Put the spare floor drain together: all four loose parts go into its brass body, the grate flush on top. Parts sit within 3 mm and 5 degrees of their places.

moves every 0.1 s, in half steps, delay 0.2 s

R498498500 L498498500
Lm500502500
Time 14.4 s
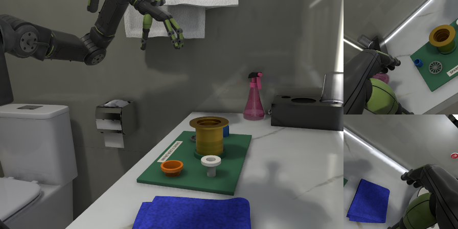C515 R484485369500600500591500458096t515488623i521606624m504606625r487607622l472604602e414459321 L493507480500600500410500543096t515512623i521394624m504394625r487393622l472396602e427508525

Li498500500m500519499r500511501l500502501
Li496500500m500544485r500542494l502524507
Li495500500m502555462r502564467l506554496
Lm502541456r503551448l507561468
Li498500500l505539455
Lr501504479l501511465
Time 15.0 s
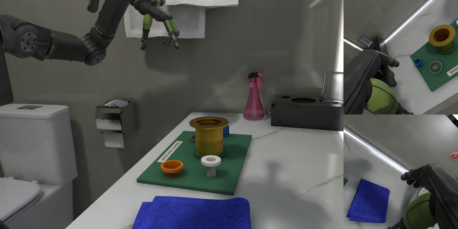C515 R484485369500600500591500458096t515488623i521606624m504606625r487607622l472604602e414459322 L493507480500600500410500543076t515512623i517395624m505447600r488450603l476437606e427508525

Lm500501493l500499483
Lt500499500i500501500r500500495
L506504493t500489501i500511501l501500497
L519518488t500486501i500512501
L537534482500494500500t500485501i500515501
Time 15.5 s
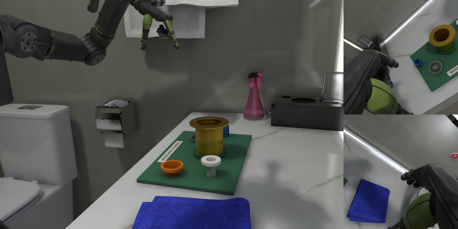C515 R484485369500600500591500458096t515488623i521606624m504606625r487607622l472604602e414459322 L493507480500600500410500543070t515511623i516396624m506457575r490461568l478461561e427508525

L553548476500486498500t500487500i500513500
L563560470500478498500t500496500i500505500m500500499l500500499
L566566467500472500500t500491500i500508500m500500497r500499498l500500498
L566566467500470498500t500497500i500503500m500500499r500499499l500500499
L567568469500470498500t500493500i500507500m500500499r500499499
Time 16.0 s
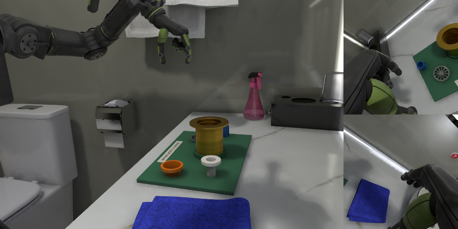C515 R484485369500600500591500458096t515488623i521606624m504606625r487607622l472604602e414459322 L507522473499600500404499530041t515492624i516415625m506457574r490460566l479461559e430501525

L565570469499470498500t499500500i500499500m500500501r500500501l500500501
L565570469499470498500t500501500m500500501
L563572468499472498500t500502500i499497500e565428446
L561574470499474498500e572450433
L552574472500480498500
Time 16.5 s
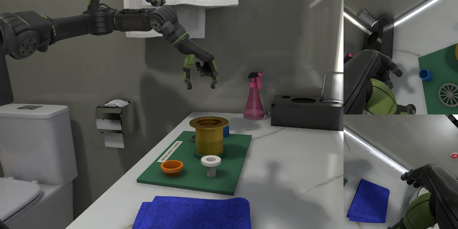C515 R484485369500600500591500458096t515488623i521606624m504606625r487607622l472604602e414459322 L524539466499600500400499506036t515489624i516418625m506457574r490460566l479461559e440484519

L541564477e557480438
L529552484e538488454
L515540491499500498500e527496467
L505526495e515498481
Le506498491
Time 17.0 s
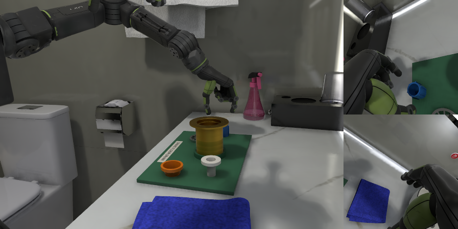C515 R484485369500600500591500458096t515488623i521606624m504606625r487607622l472604602e414459322 L535557461499600501400499495037t515489624i515417625m506457574r490460566l479461559e456475503

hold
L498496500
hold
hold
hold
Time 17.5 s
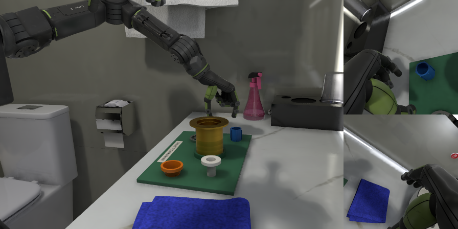C515 R484485369500600500591500458096t515488623i521606624m504606625r487607622l472604602e414459322 L536560461500600500400500495037t515489624i515417625m506457574r490460566l479461559e458474500

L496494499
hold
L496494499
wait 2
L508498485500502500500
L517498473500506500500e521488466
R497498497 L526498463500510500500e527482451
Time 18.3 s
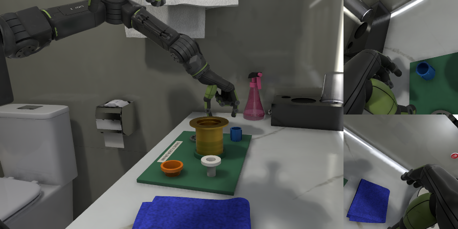C515 R484485369500600500591500458096t515488623i521606624m504606625r487607622l472604602e414459322 L536559461500600500400500495037t515489624i515417625m506457574r490460566l479461559e458474499

L528496460500510500500e527488451
L524498463500506500500
L517496471
L508498485
hold
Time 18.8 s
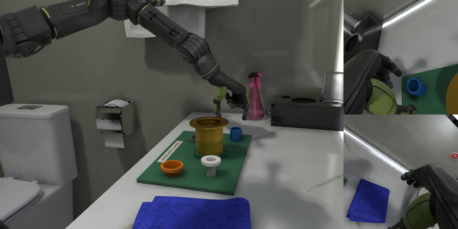C515 R484485369500600500591500458096t515488623i521606624m504606625r487607622l472604602e414459322 L542559452499600500400499501037t515489624i515417625m506457574r490460566l479461559e463472490

hold
hold
L498506500t500495500i500505500
L498516500
L500524502t500495500i500505500
L500526502t500497500i500503500
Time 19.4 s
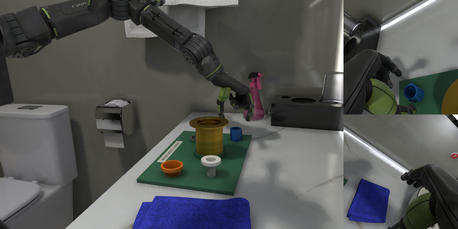C515 R484485369500600500591500458096t515488623i521606624m504606625r487607622l472604602e414459322 L544560450499600500400499501036t515489624i515418625m506457574r490460566l479461559e465472488

L498522500t500493499i501507499m500500498r500500498l500500498
L496512499t500499500i500502500m501500500r499500500l501500500
Li500499500m500500501l500500501
Lr500500501l500500501
L498498500
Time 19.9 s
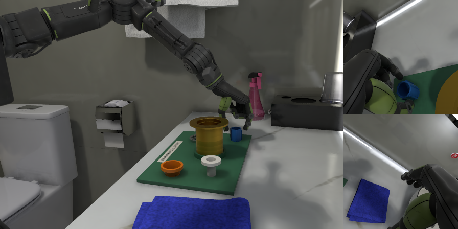C515 R484485369500600500591500458096t515488623i521606624m504606625r487607622l472604602e414459322 L544566451499600500400499501024t515481624i515426625m506457573r490460565l479461558e466475486

hold
Lt500494500i500505500
hold
hold
Lt500495500i500505500
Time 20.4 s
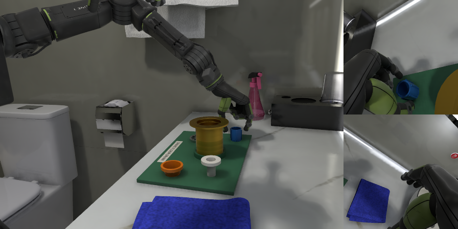C515 R484485369500600500591500458096t515488623i521606624m504606625r487607622l472604602e414459322 L544567451499600500400499501026t515482624i515424625m506457574r490460566l479461560e466475486

Lt500496500
Lt500496500i500505500
Lt500496500i500505500
Lt500499500i500501500
Lt500495499i500505499m500500499r500500499l500500499
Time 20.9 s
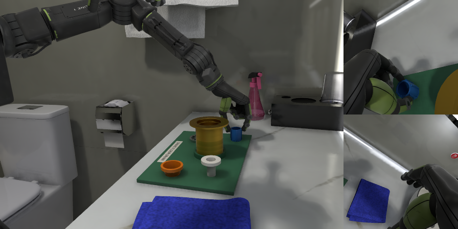C515 R484485369500600500591500458096t515488623i521606624m504606625r487607622l472604602e414459322 L544567451499600500400499501015t515474625i515431626m506457574r490460566l479461560e466475486

Lt501490497i501509497m500500497r500500497l501500497
L498494500t501488497i501511497
L496484499m500500497r500500497l501499497
L497470497i501511497m500500497r500500497l501500498
L493452494t501489497m500500497r500500497l500500498
L488434491m500500497r500500497l500500498
L478424480
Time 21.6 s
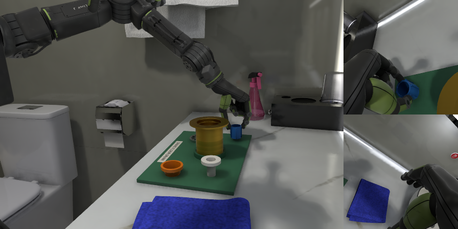C515 R484485369500600500591500458096t515488623i521606624m504606625r487607622l472604602e414459322 L544564451500600500400500501013t515473624i515432625m506457570r490460562l479460556e466474487

L466422469i502511498m500500497r500499497l500499498
L457428458
L448440450m500500497r500499498l500499498
L444456443
L441468438m500499498r499499499
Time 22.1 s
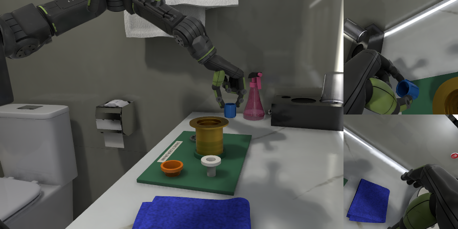C515 R484485369500600500591500458096t515488623i521606624m504606625r487607622l472604602e414459322 L537546444500600500400500501013t515473624i515432625m506457566r490459558l479460553e460464490

L445484445
L453498456
L465508467m500499499r500499499l500499499
L479512478
L488508489
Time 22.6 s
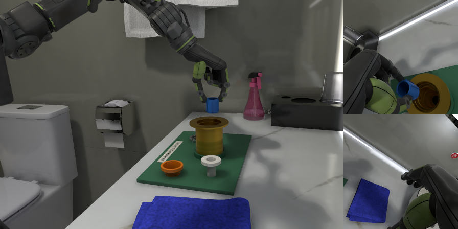C515 R484485369500600500591500458096t515488623i521606624m504606625r487607622l472604602e414459322 L524539430500600500400500501014t515473624i515432625m506456563r490458557l478459552e459457487

hold
hold
hold
L498510501
L500524502
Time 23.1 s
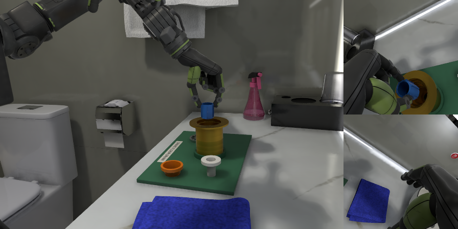C515 R484485369500600500591500458096t515488623i521606624m504606625r487607622l472604602e414459322 L521541427499600500400499501014t515473624i515432625m506455563r490458556l478458551e460457485

L500536502
L500536502
L498528501500500498500
L498514500
L496504499
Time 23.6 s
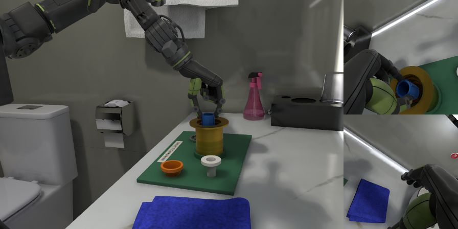C515 R484485369500600500591500458096t515488623i521606624m504606625r487607622l472604602e414459322 L521549428499600500400499501014t515473624i515432625m506455563r490458556l478458551e462460484

hold
L498498500
hold
Lt500492498i501509498
Lt500497499i500503499
Lt500501500i500499500
Lt500503500i500497500
Lt500505500i500495500
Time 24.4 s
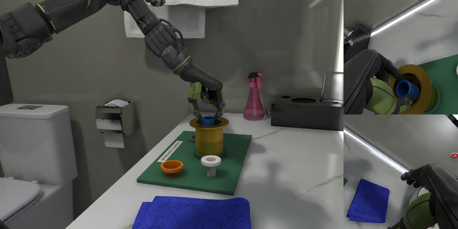C515 R484485369500600500591500458096t515488623i521606624m504606625r487607622l472604602e414459322 L521551428500600500400500501015t515474624i515432625m506455563r490458556l478458551e462461483

Lt500507500i500494500m500501505r500500503l500502504
Lt500505500i500496500m500502507r500501504l500501503
Li500499500m500502507r500500505l501502506
Lm500500506r500500504l500500503
Lt500503501m500500505r500500504l500500503
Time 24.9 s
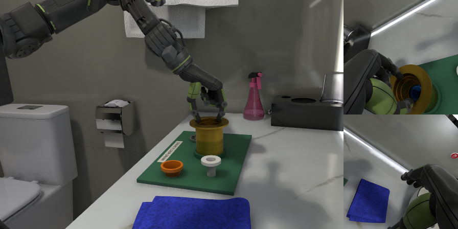C515 R484485369500600500591500458096t515488623i521606624m504606625r487607622l472604602e414459322 L521551428500600500400500501023t515479624i515425625m506456568r490458559l478459554e462461483

Lr500500502l500500502
Lt501504501r500500502
hold
L497496497500502500500t501511500i500495500r500501501l501500501
L494486490500504500500t501521500i500487500r500501501
L495478478500508500500t501522499
L494476459500518500500t500509500r500501501l500501501
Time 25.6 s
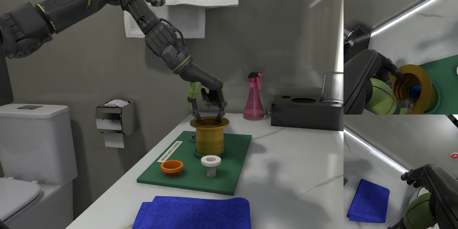C515 R484485369500600500591500458096t515488623i521606624m504606625r487607622l472604602e414459322 L521550428500600500400500502024t515480624i515425625m506457574r490458564l478460558e462461484

L494484443500526500500t499499500
L492496434500530500500t499495500
L492504430500532498500
L490514432500532500500t500498500
L492520434500530500500
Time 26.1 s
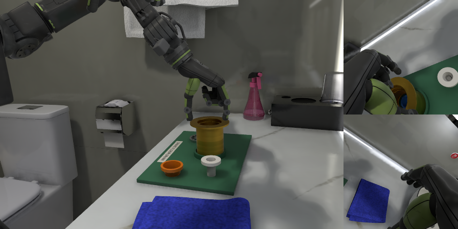C515 R484485369500600500591500458096t515488623i521606624m504606625r487607622l472604602e414459322 L520547416500600500402500520046t515496624i515413625m506457574r490460566l478461560e464459478

L491530444498520500500
L493536453498510500500
L495538470
L498530485
L497516495
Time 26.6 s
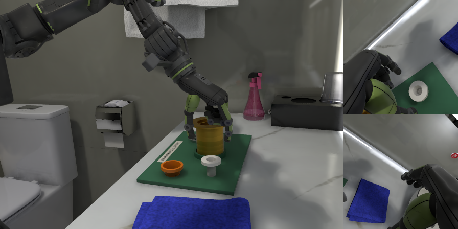C515 R484485369500600500591500458096t515488623i521606624m504606625r487607622l472604602e414459322 L519555399499600500409499541044t515494624i515413625m506457574r490460566l478461560e469464466

hold
L498498500
hold
L498500500t500495500i500505500
L498506501
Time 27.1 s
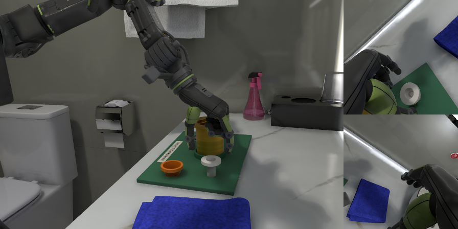C515 R484485369500600500591500458096t515488623i521606624m504606625r487607622l472604602e414459322 L518559398500600500409500541044t515494624i515413625m506457574r490460566l478461560e470466465

L499514506i500505500
L500522508t500499500i500502500
L501524506t500495500i500506500m500500499r500500499l501500499
L497520503t500499500i500502500m500499500r500500501l501500500
L496512499t500494500i500506500m500500499r500500499l500500499
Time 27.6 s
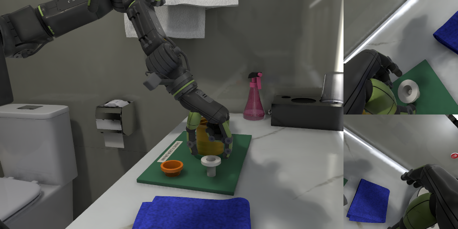C515 R484485369500600500591500458096t515488623i521606624m504606625r487607622l472604602e414459322 L519563399500600500409500541036t515489624i515418625m506457574r490460566l478461560e471468465

L496506499t500501500i500497500m500500501r500500501l500500501
L498500500i500497500
hold
hold
Lt500495500i500505500
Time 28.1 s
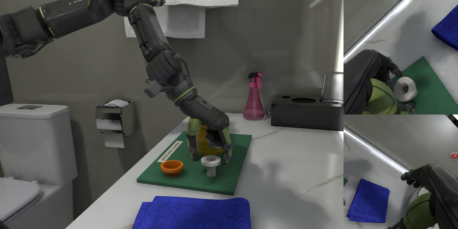C515 R484485369500600500591500458096t515488623i521606624m504606625r487607622l472604602e414459322 L519566400500600500409500541034t515487624i515419626m506457574r490460566l479461560e472470465

hold
Lt500495500i500505500
Lt500496500i500505500
Lt500496500i500505500
Lt500496500i500505500
Lt500497499i500503499r500500499l500500499
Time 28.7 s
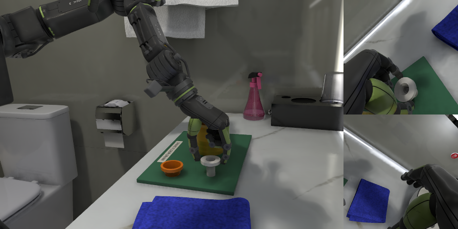C515 R484485369500600500591500458096t515488623i521606624m504606625r487607622l472604602e414459322 L519566400500600500409500541027t515482624i515425626m506457574r490460566l479461560e471470465

Lt500493499i500507499m500500498r500500498l500500498
Lt500489498i501512498m500500497r500500497l501500497
Lm500500497r500500497
L498496500t501488498i502513498m500500497r500500497l501499497
L498486500m500500497r500500497
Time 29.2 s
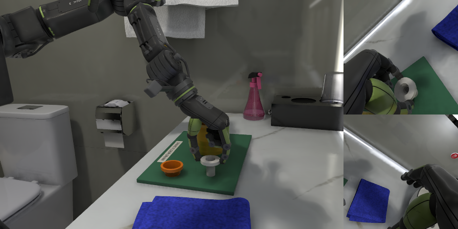C515 R484485369500600500591500458096t515488623i521606624m504606625r487607622l472604602e414459322 L519566400500600500409500541024t515481624i515427625m506457573r490460564l479461558e471470465

L498470500m500500497r500500497l500500498
L496450501m500500497r500500497l500500498e490478516
L497432503e486474525
L500420518m500500497r500499497l500499498
L500418533
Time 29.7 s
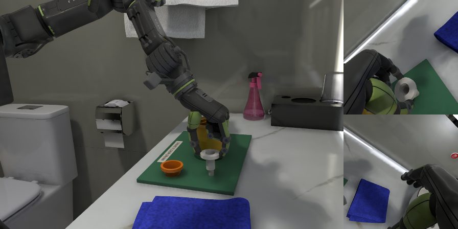C515 R484485369500600500591500458096t515488623i521606624m504606625r487607622l472604602e414459322 L519558400500600500409500541024t515481624i516427626m506456568r490460560l479460554e469466468

L504426552m500500497l500499498
L506442569
L507462582m500499498r499499499l500499499
L506482584
L505508573e479510551
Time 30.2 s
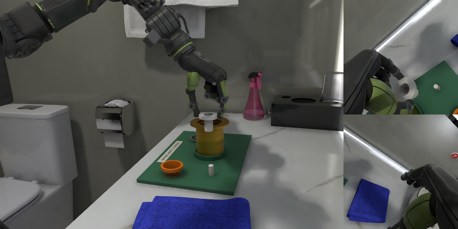C515 R484485369500600500591500458096t515488623i521606624m504606625r487607622l472604602e414459322 L520541411500600500409500541024t515481624i516427626m506456564r490459557l478459552e463459480

L504528552r500498499
L502540525
L500542508502500499500
L498530500
L496516499
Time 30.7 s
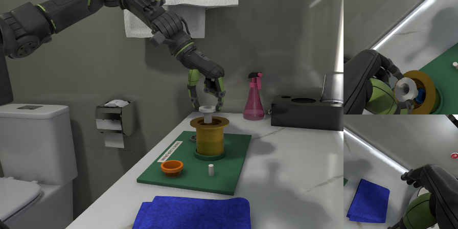C515 R484485369500600500591500458096t515488623i521606624m504606625r487607622l472604602e414459322 L522545427500600499409500541024t515481624i516427626m506455563r490457556l478458551e458462492

L496506499
hold
hold
L499496498
hold
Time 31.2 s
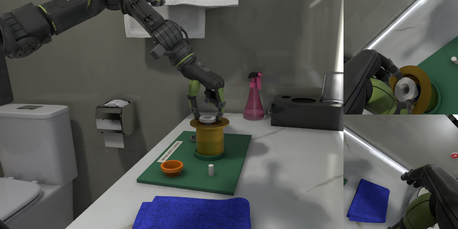C515 R484485369500600500591500458096t515488623i521606624m504606625r487607622l472604602e414459322 L521550427500600500409500541024t515481624i516427626m506455563r490457556l478458551e460464491

L502498500
L504500501
L502500500
L500498500
hold
hold
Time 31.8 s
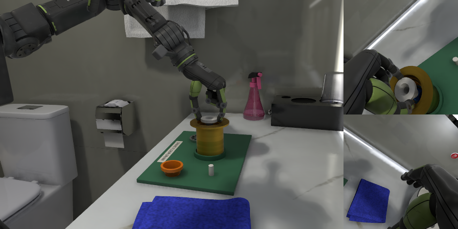C515 R484485369500600500591500458096t515488623i521606624m504606625r487607622l472604602e414459322 L523550428500600500409500541024t515481624i516427626m506455563r490457556l478458551e460464491

Lt501491499i501509498
Lt500497500i500503500
L496498501t500501500i500499500
Lt500503500i500497500
Lt500505500i500495500
Lt500505500i500494500m500501505r500502503l500501502
Lt500502500i500496500m500500506r500501503l501502505
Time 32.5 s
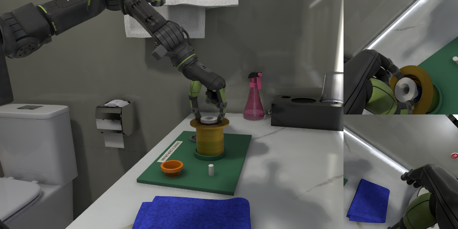C515 R484485369500600500591500458096t515488623i521606624m504606625r487607622l472604602e414459322 L522550428500600500409500541028t515483624i516425626m506455563r490457556l478458551e460464491

Li500499500m500499507r500502506l500501504
Lt500499500m500500506r500501504
Lm500501505l500500502
Lr500500502
Lr500500502
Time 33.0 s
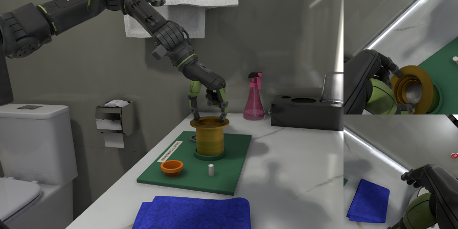C515 R484485369500600500591500458096t515488623i521606624m504606625r487607622l472604602e414459322 L522550428500600500409500541033t515486624i516421626m506455571r490459562l478460556e460464491

Lm500500501r500500502l500500502
L497494497t500506500i500494500r500500502
L488484491t500512500i500488500r500500502
L478476480l501500501
L460478461500502500500
L443488447500504500500l501501501
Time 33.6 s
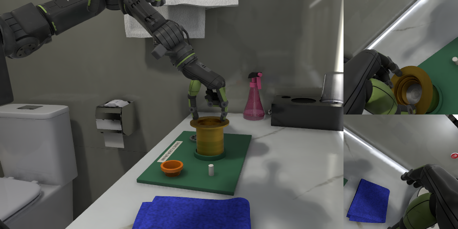C515 R484485369500600500591500458096t515488623i521606624m504606625r487607622l472604602e414459322 L522549427500600500409500541040t515491625i515415626m506457574r490459565l478460559e460464491

L433500438500504500500
L431514436500504500500
L433528436500504500500
L438538442
L451546455500502500500
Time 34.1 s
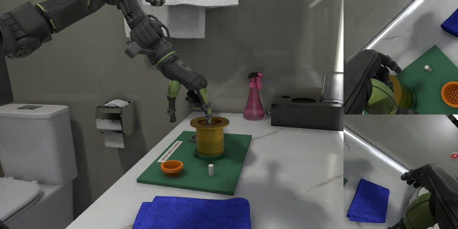C515 R484485369500600500591500458096t515488623i521606624m504606625r487607622l472604602e414459322 L508548414500600500410500543050t515498624i516409626m506457574r490459566l479461560e461461486

L466548469
L480544483
L490534491
L495518497
L496504499
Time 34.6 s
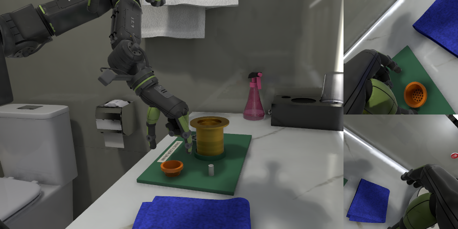C515 R484485369500600500591500458096t515488623i521606624m504606625r487607622l472604602e414459322 L496561403500600501411500545050t515498624i516409626m506457574r490459566l479461560e468468475

hold
hold
L501514504t500495500i500503500
L500530508
L501532506
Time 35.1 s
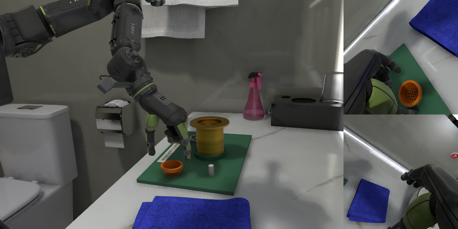C515 R484485369500600500591500458096t515488623i521606624m504606625r487607622l472604602e414459322 L496563403500600500411500545050t515498624i516409626m506457574r490459566l479461560e469469475

L500522502t500497500i500503500e505506489
L498510500e502498490
Lt499500500i500499500e500498498
Lt500495500i500503500m500500499r500500499l500500499
L498498501t500499500i500501500m500499500r500501500l500499500
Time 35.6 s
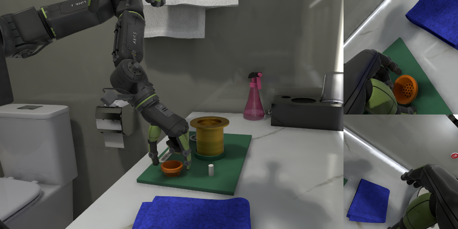C515 R484485369500600500591500458096t515488623i521606624m504606625r487607622l472604602e414459322 L496569404500600501411500545042t515492624i516413626m506457574r490459566l479461560e470472474

Lt500497500i499503500m500500499l500500499
Lt500501500i499498500m500500501r500500501l500500501
Lt500496500i500503500
hold
Li500502500
Lt500497500i500503500
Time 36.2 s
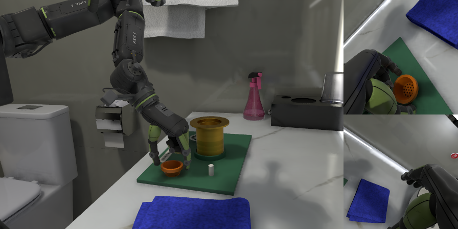C515 R484485369500600500591500458096t515488623i521606624m504606625r487607622l472604602e414459322 L496569404500600501411500545037t515488625i515416626m506456575r490460566l478461560e470472474

Lt500497500i500504500
Lt500497500
Lt500496500i500505500
Lt500499500i500502500
Lt500495499i500506499m500500498r500500499l500500499
Lt501490498i501510498m500500497r500500497l501500497
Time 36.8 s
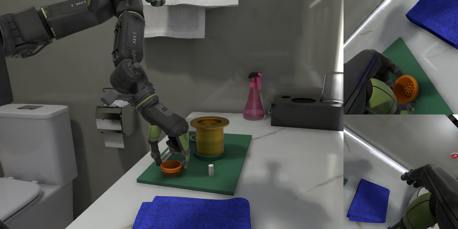C515 R484485369500600500591500458096t515488623i521606624m504606625r487607622l472604602e414459322 L496569404500600501411500545031t515484625i515421626m506456575r490460566l478461560e470472474

L498492500t501489498i501511498m500500497
L498480500t501487498i501512498m500500497r500500497l501499497
L501460502m500500497r500500497l501500497
L507442506m500500497r500500497
L513430514m500500497r500500497l500500498
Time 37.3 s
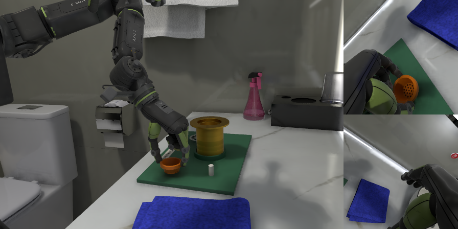C515 R484485369500600500591500458096t515488623i521606624m504606625r487607622l472604602e414459322 L496567404500600501411500545029t515483624i515422625m506456571r490460563l479460557e470471474

L523422524
L537424536m500500497r500499497l500500498
L548436547
L557452553m500500497r500499498l500499498
L562466558
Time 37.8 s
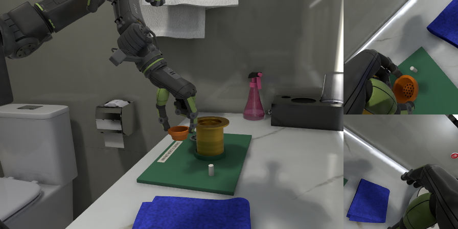C515 R484485369500600500591500458096t515488623i521606624m504606625r487607622l472604602e414459322 L504549411500600500411500545029t515483624i515422625m506456566r490459559l479460553e462459482

L562480558m500499498r499499498l500499499
L557496553
L542512539
L523528524r500498499l500499499
L508530508
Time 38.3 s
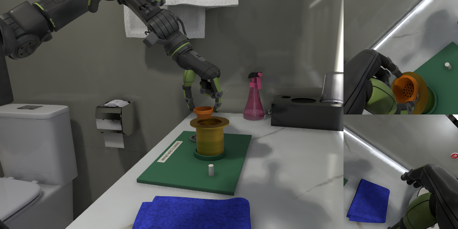C515 R484485369500600500591500458096t515488623i521606624m504606625r487607622l472604602e414459322 L520544426500600500411500545029t515483624i515422625m506455563r490458556l478459552e457457489

L500522502
L497510497
hold
hold
L498496500
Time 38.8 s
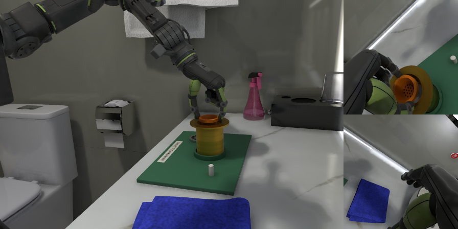C515 R484485369500600500591500458096t515488623i521606624m504606625r487607622l472604602e414459322 L522550428500600500411500545029t515483624i515422625m506455563r490457556l478458551e459461489

hold
Lt500494500i500506500
Lt501500500i500501500
Lt500502500i500498500
Lt500504500i500496500
Lt500504500i500495500
Lt500504500i500497500m500500502r500501501l500501501
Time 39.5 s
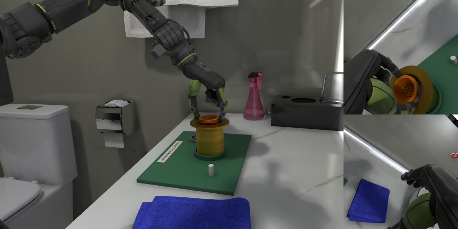C515 R484485369500600500591500458096t515488623i521606624m504606625r487607622l472604602e414459322 L522550428500600500411500545032t515485624i515421625m506455563r490457556l478458551e459461489

Lm500501505r500501502
Lm500502507r500502506l501502505
Li500499500m500501507r500501504l501501504
Lm500500506r500502507l501502504
Lr500501505l501501503
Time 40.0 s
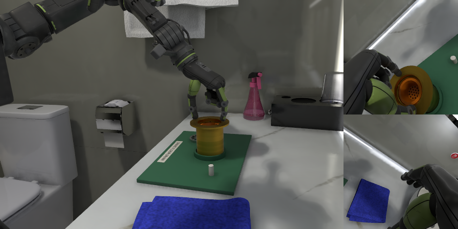C515 R484485369500600500591500458096t515488623i521606624m504606625r487607622l472604602e414459322 L522550428500600500411500545038t515490624i515417625m506457568r490458558l478460553e459461489

hold
Lr500500502l500500502
L497490503500498500500t500509500i500491500
L496474509500494500500l500500501
L493468527498484500500l500500501
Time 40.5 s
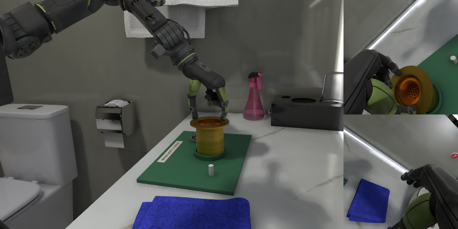C515 R484485369500600500591500458096t515488623i521606624m504606625r487607622l472604602e414459322 L522550428500600500411500545038t515490624i515416625m506457574r490460565l479461558e459461489

L489480551498474500500t500503500e475494533
L488500567498466501500
L487518571498462500500
L487534569498462500500
L489546561498464500500
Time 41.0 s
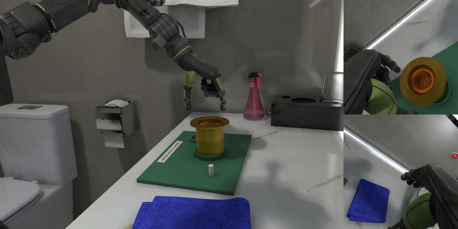C515 R484485369500600500591500458096t515488623i521606624m504606625r487607622l472604602e414459322 L520546437500600499404501528052t515499624i515407625m506457574r490460566l478461559e454459496

L489554551498470500500
L492558539500480500500
L493554527
L496548516
L497532505500500500500
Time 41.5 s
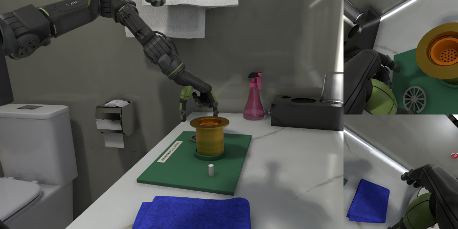C515 R484485369500600500591500458096t515488623i521606624m504606625r487607622l472604602e414459322 L518559453501600497400501499052t515499624i515407625m506457574r490460566l478461559e452469504

hold
hold
hold
hold
L498506500t500495500i500505500
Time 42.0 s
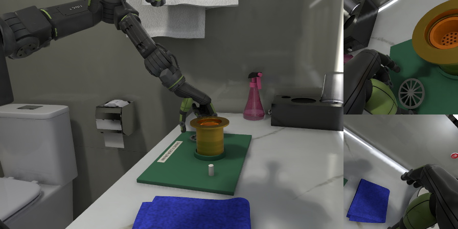C515 R484485369500600500591500458096t515488623i521606624m504606625r487607622l472604602e414459322 L518566455501600497400501498052t515499624i515407625m506457574r490460566l478461559e454473504

L496516499
L496524499t500499500i500501500
L496526501t500494500i500505500m500500499r500500499
L498520501t500499500i500501500m500500501r499500500
L498512500t500495500i500505500m500500499r500500499
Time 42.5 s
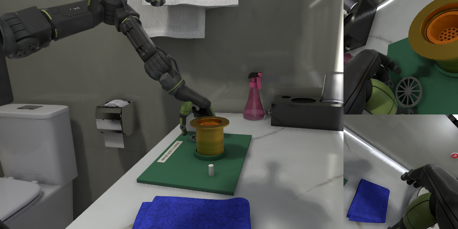C515 R484485369500600500591500458096t515488623i521606624m504606625r487607622l472604602e414459322 L517571455500600497400500498047t515496624i515411625m506457574r490460566l478461559e455476504

Lt500501500i500499500m500500501r500500501
hold
L498500500
hold
Lt500496500i500505500
L496502499
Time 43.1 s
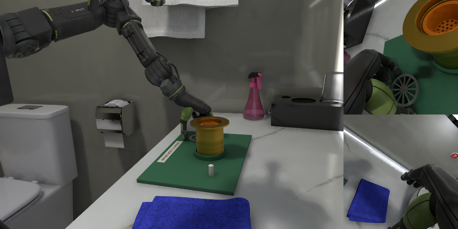C515 R484485369500600500591500458096t515488623i521606624m504606625r487607622l472604602e414459322 L517573455501600497400500498043t515493624i515413625m506457574r490460566l478461559e456476503

Li500505500
L498504501t501496500i501500500
Lt501496500
hold
Lt501497500i500504500r500500499
Lt501492500i500508500m500500498r500500498l501499499
Lt501489500i501512499m500500497r500500497l501499497
Lm500500497r500500497
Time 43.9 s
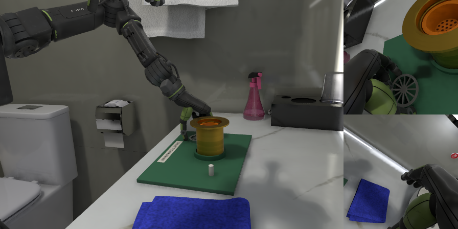C515 R484485369500600500591500458096t515488623i521606624m504606625r487607622l472604602e414459322 L517573455500600497400500498040t514492624i515417625m506457574r490460566l478461559e456476503

Lt501488500i501510499m500500497r500500497l501500497
Lt501487499m500500497r500500497
Lm500500497r500500497l500500498
hold
Li500509499m500500497r500500497l500500498
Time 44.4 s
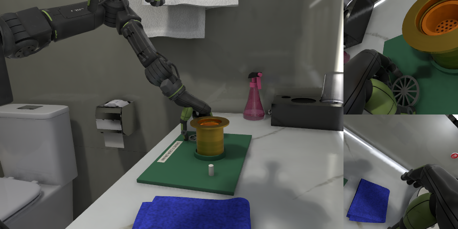C515 R484485369500600500591500458096t515488623i521606624m504606625r487607622l472604602e414459322 L517573455500600497400500499037t514491624i515422625m506456569r490460561l479461555e456476503

hold
Lm500500497r500499497l500499498
L498500501
L498488501t502487499m500500497l500499499
L498472501
L499448496i501510499m500499498r499499499l500499499
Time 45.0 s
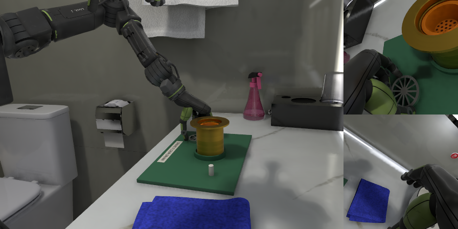C515 R484485369500600500591500458096t515488623i521606624m504606625r487607622l472604602e414459322 L517573455500600497400500498036t514490624i515422625m506456565r490459557l478459552e456476503

L498428491
L500416484
L502412474t500488500m500499500r500498499
L505414462
L507422448
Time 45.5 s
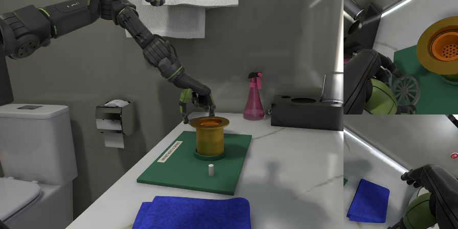C515 R484485369500600500591500458096t515488623i521606624m504606625r487607622l472604602e414459321 L518557453501600497400501498036t515490624i515421625m506455563r490458556l478458551e452470505

L509438432
L509456420
L511486422
L509512432
L505530454
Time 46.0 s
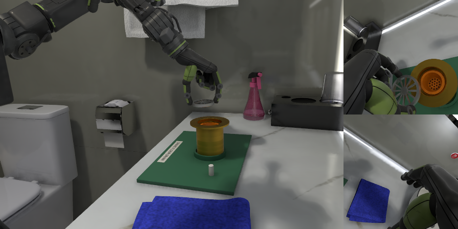C515 R484485369500600500591500458096t515488623i521606624m504606625r487607622l472604602e414459322 L521541436501600497400501498036t515490625i515421625m506455563r490457556l478458551e455458494

L502534476
L500526492
L497516497
L496506499
hold
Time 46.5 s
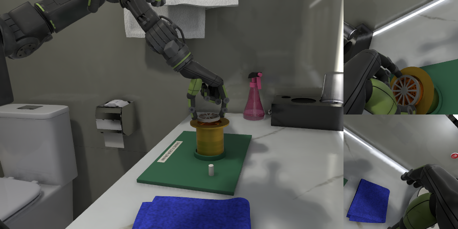C515 R484485369500600500591500458096t515488623i521606624m504606625r487607622l472604602e414459322 L522549428501600497400501498036t514490625i515421625m506455563r490457556l478458551e462459483

hold
hold
L502500499
L505502497
hold
hold
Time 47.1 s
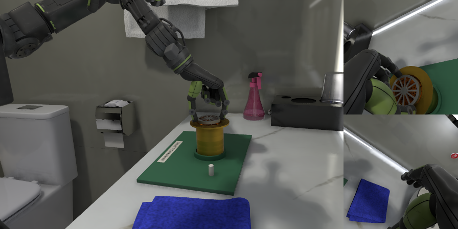C515 R484485369500600500591500458096t515488623i521606624m504606625r487607622l472604602e414459322 L522550428501600497400501498036t514490625i515421625m506455563r490457556l478458551e462460483

hold
Lt500494500i501505500
Lt499500500i500501500
Lt500502500i500498500
Lt500504500i500496500
Lt501506500i500492500m500501503r500501502l500501501
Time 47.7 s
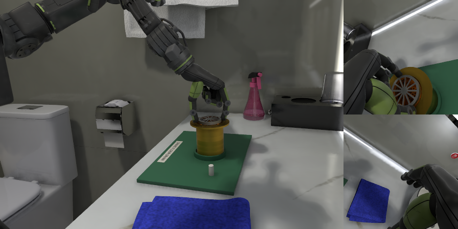C515 R484485369500600500591500458096t515488623i521606624m504606625r487607622l472604602e414459322 L523551427501600497400501498037t514490625i515421625m506455563r490457556l478458551e462460482

Li500494500m500501506r500504503l501503503
Lt501502500r500501505l501502505
Lt500498500m500500506r500501504l501501503
Lm500500505r500499505l500500502
Lm500501505r500501505l500500502
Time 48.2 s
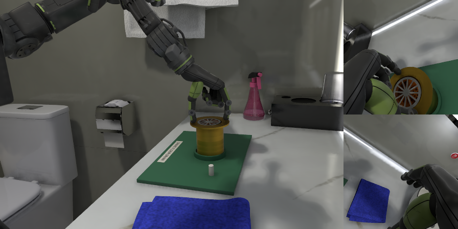C515 R484485369500600500591500458096t515488623i521606624m504606625r487607622l472604602e414459322 L523551428501600497400501498046t515496625i515414625m506456568r490459560l479461555e462460482

Lt500498500
Lr500500502
Lr500500501l501500502
L498488501t500513500i500487500
L499470504t501522497i501481498
L501450515t501518498l500500501
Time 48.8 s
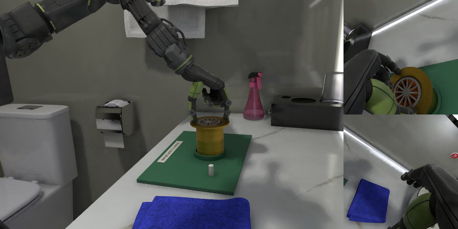C515 R484485369500600500591500458096t515488623i521606624m504606625r487607622l472604602e414459322 L523550428501600497400501498043t515493625i515413625m506457574r490460566l479461558e462460483

L501434529t500508498
L503428546i500498500
L506430561
L508440566
L507452562
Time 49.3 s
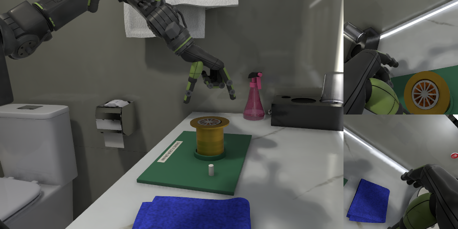C515 R484485369500600500591500458096t515488623i521606624m504606625r487607622l472604602e414459322 L524537434501600497400501498072t515513623i516394623m506457574r490460566l479461559e456456490

L506464553
L504474540
L502484525
L500492510
hold
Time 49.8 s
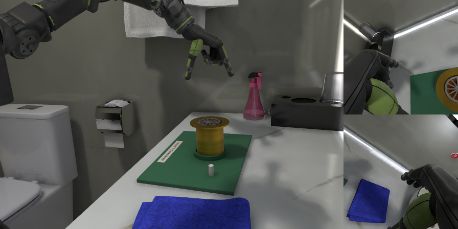C515 R484485369500600500591500458096t515488623i521606624m504606625r487607622l472604602e414459322 L526526449501600497400501499072t515513623i515395624m506457574r490460566l479461559e448457502

hold
hold
hold
hold
hold
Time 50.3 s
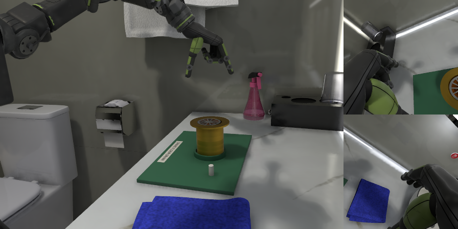C515 R484485369500600500591500458096t515488623i521606624m504606625r487607622l472604602e414459322 L526526450501600497400501498072t515513623i515395624m506457574r490460566l479461559e447457503

hold
hold
hold
hold
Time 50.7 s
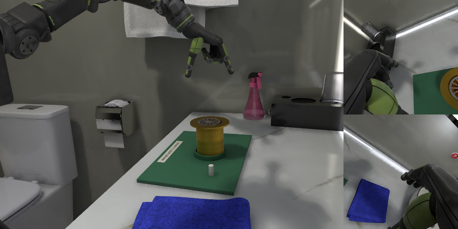C515 R484485369500600500591500458096t515488623i521606624m504606625r487607622l472604602e414459322 L526526450501600497400501498072t515513623i515395624m506457574r490460566l479461559e447457503

hold
hold
hold
hold
hold
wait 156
done
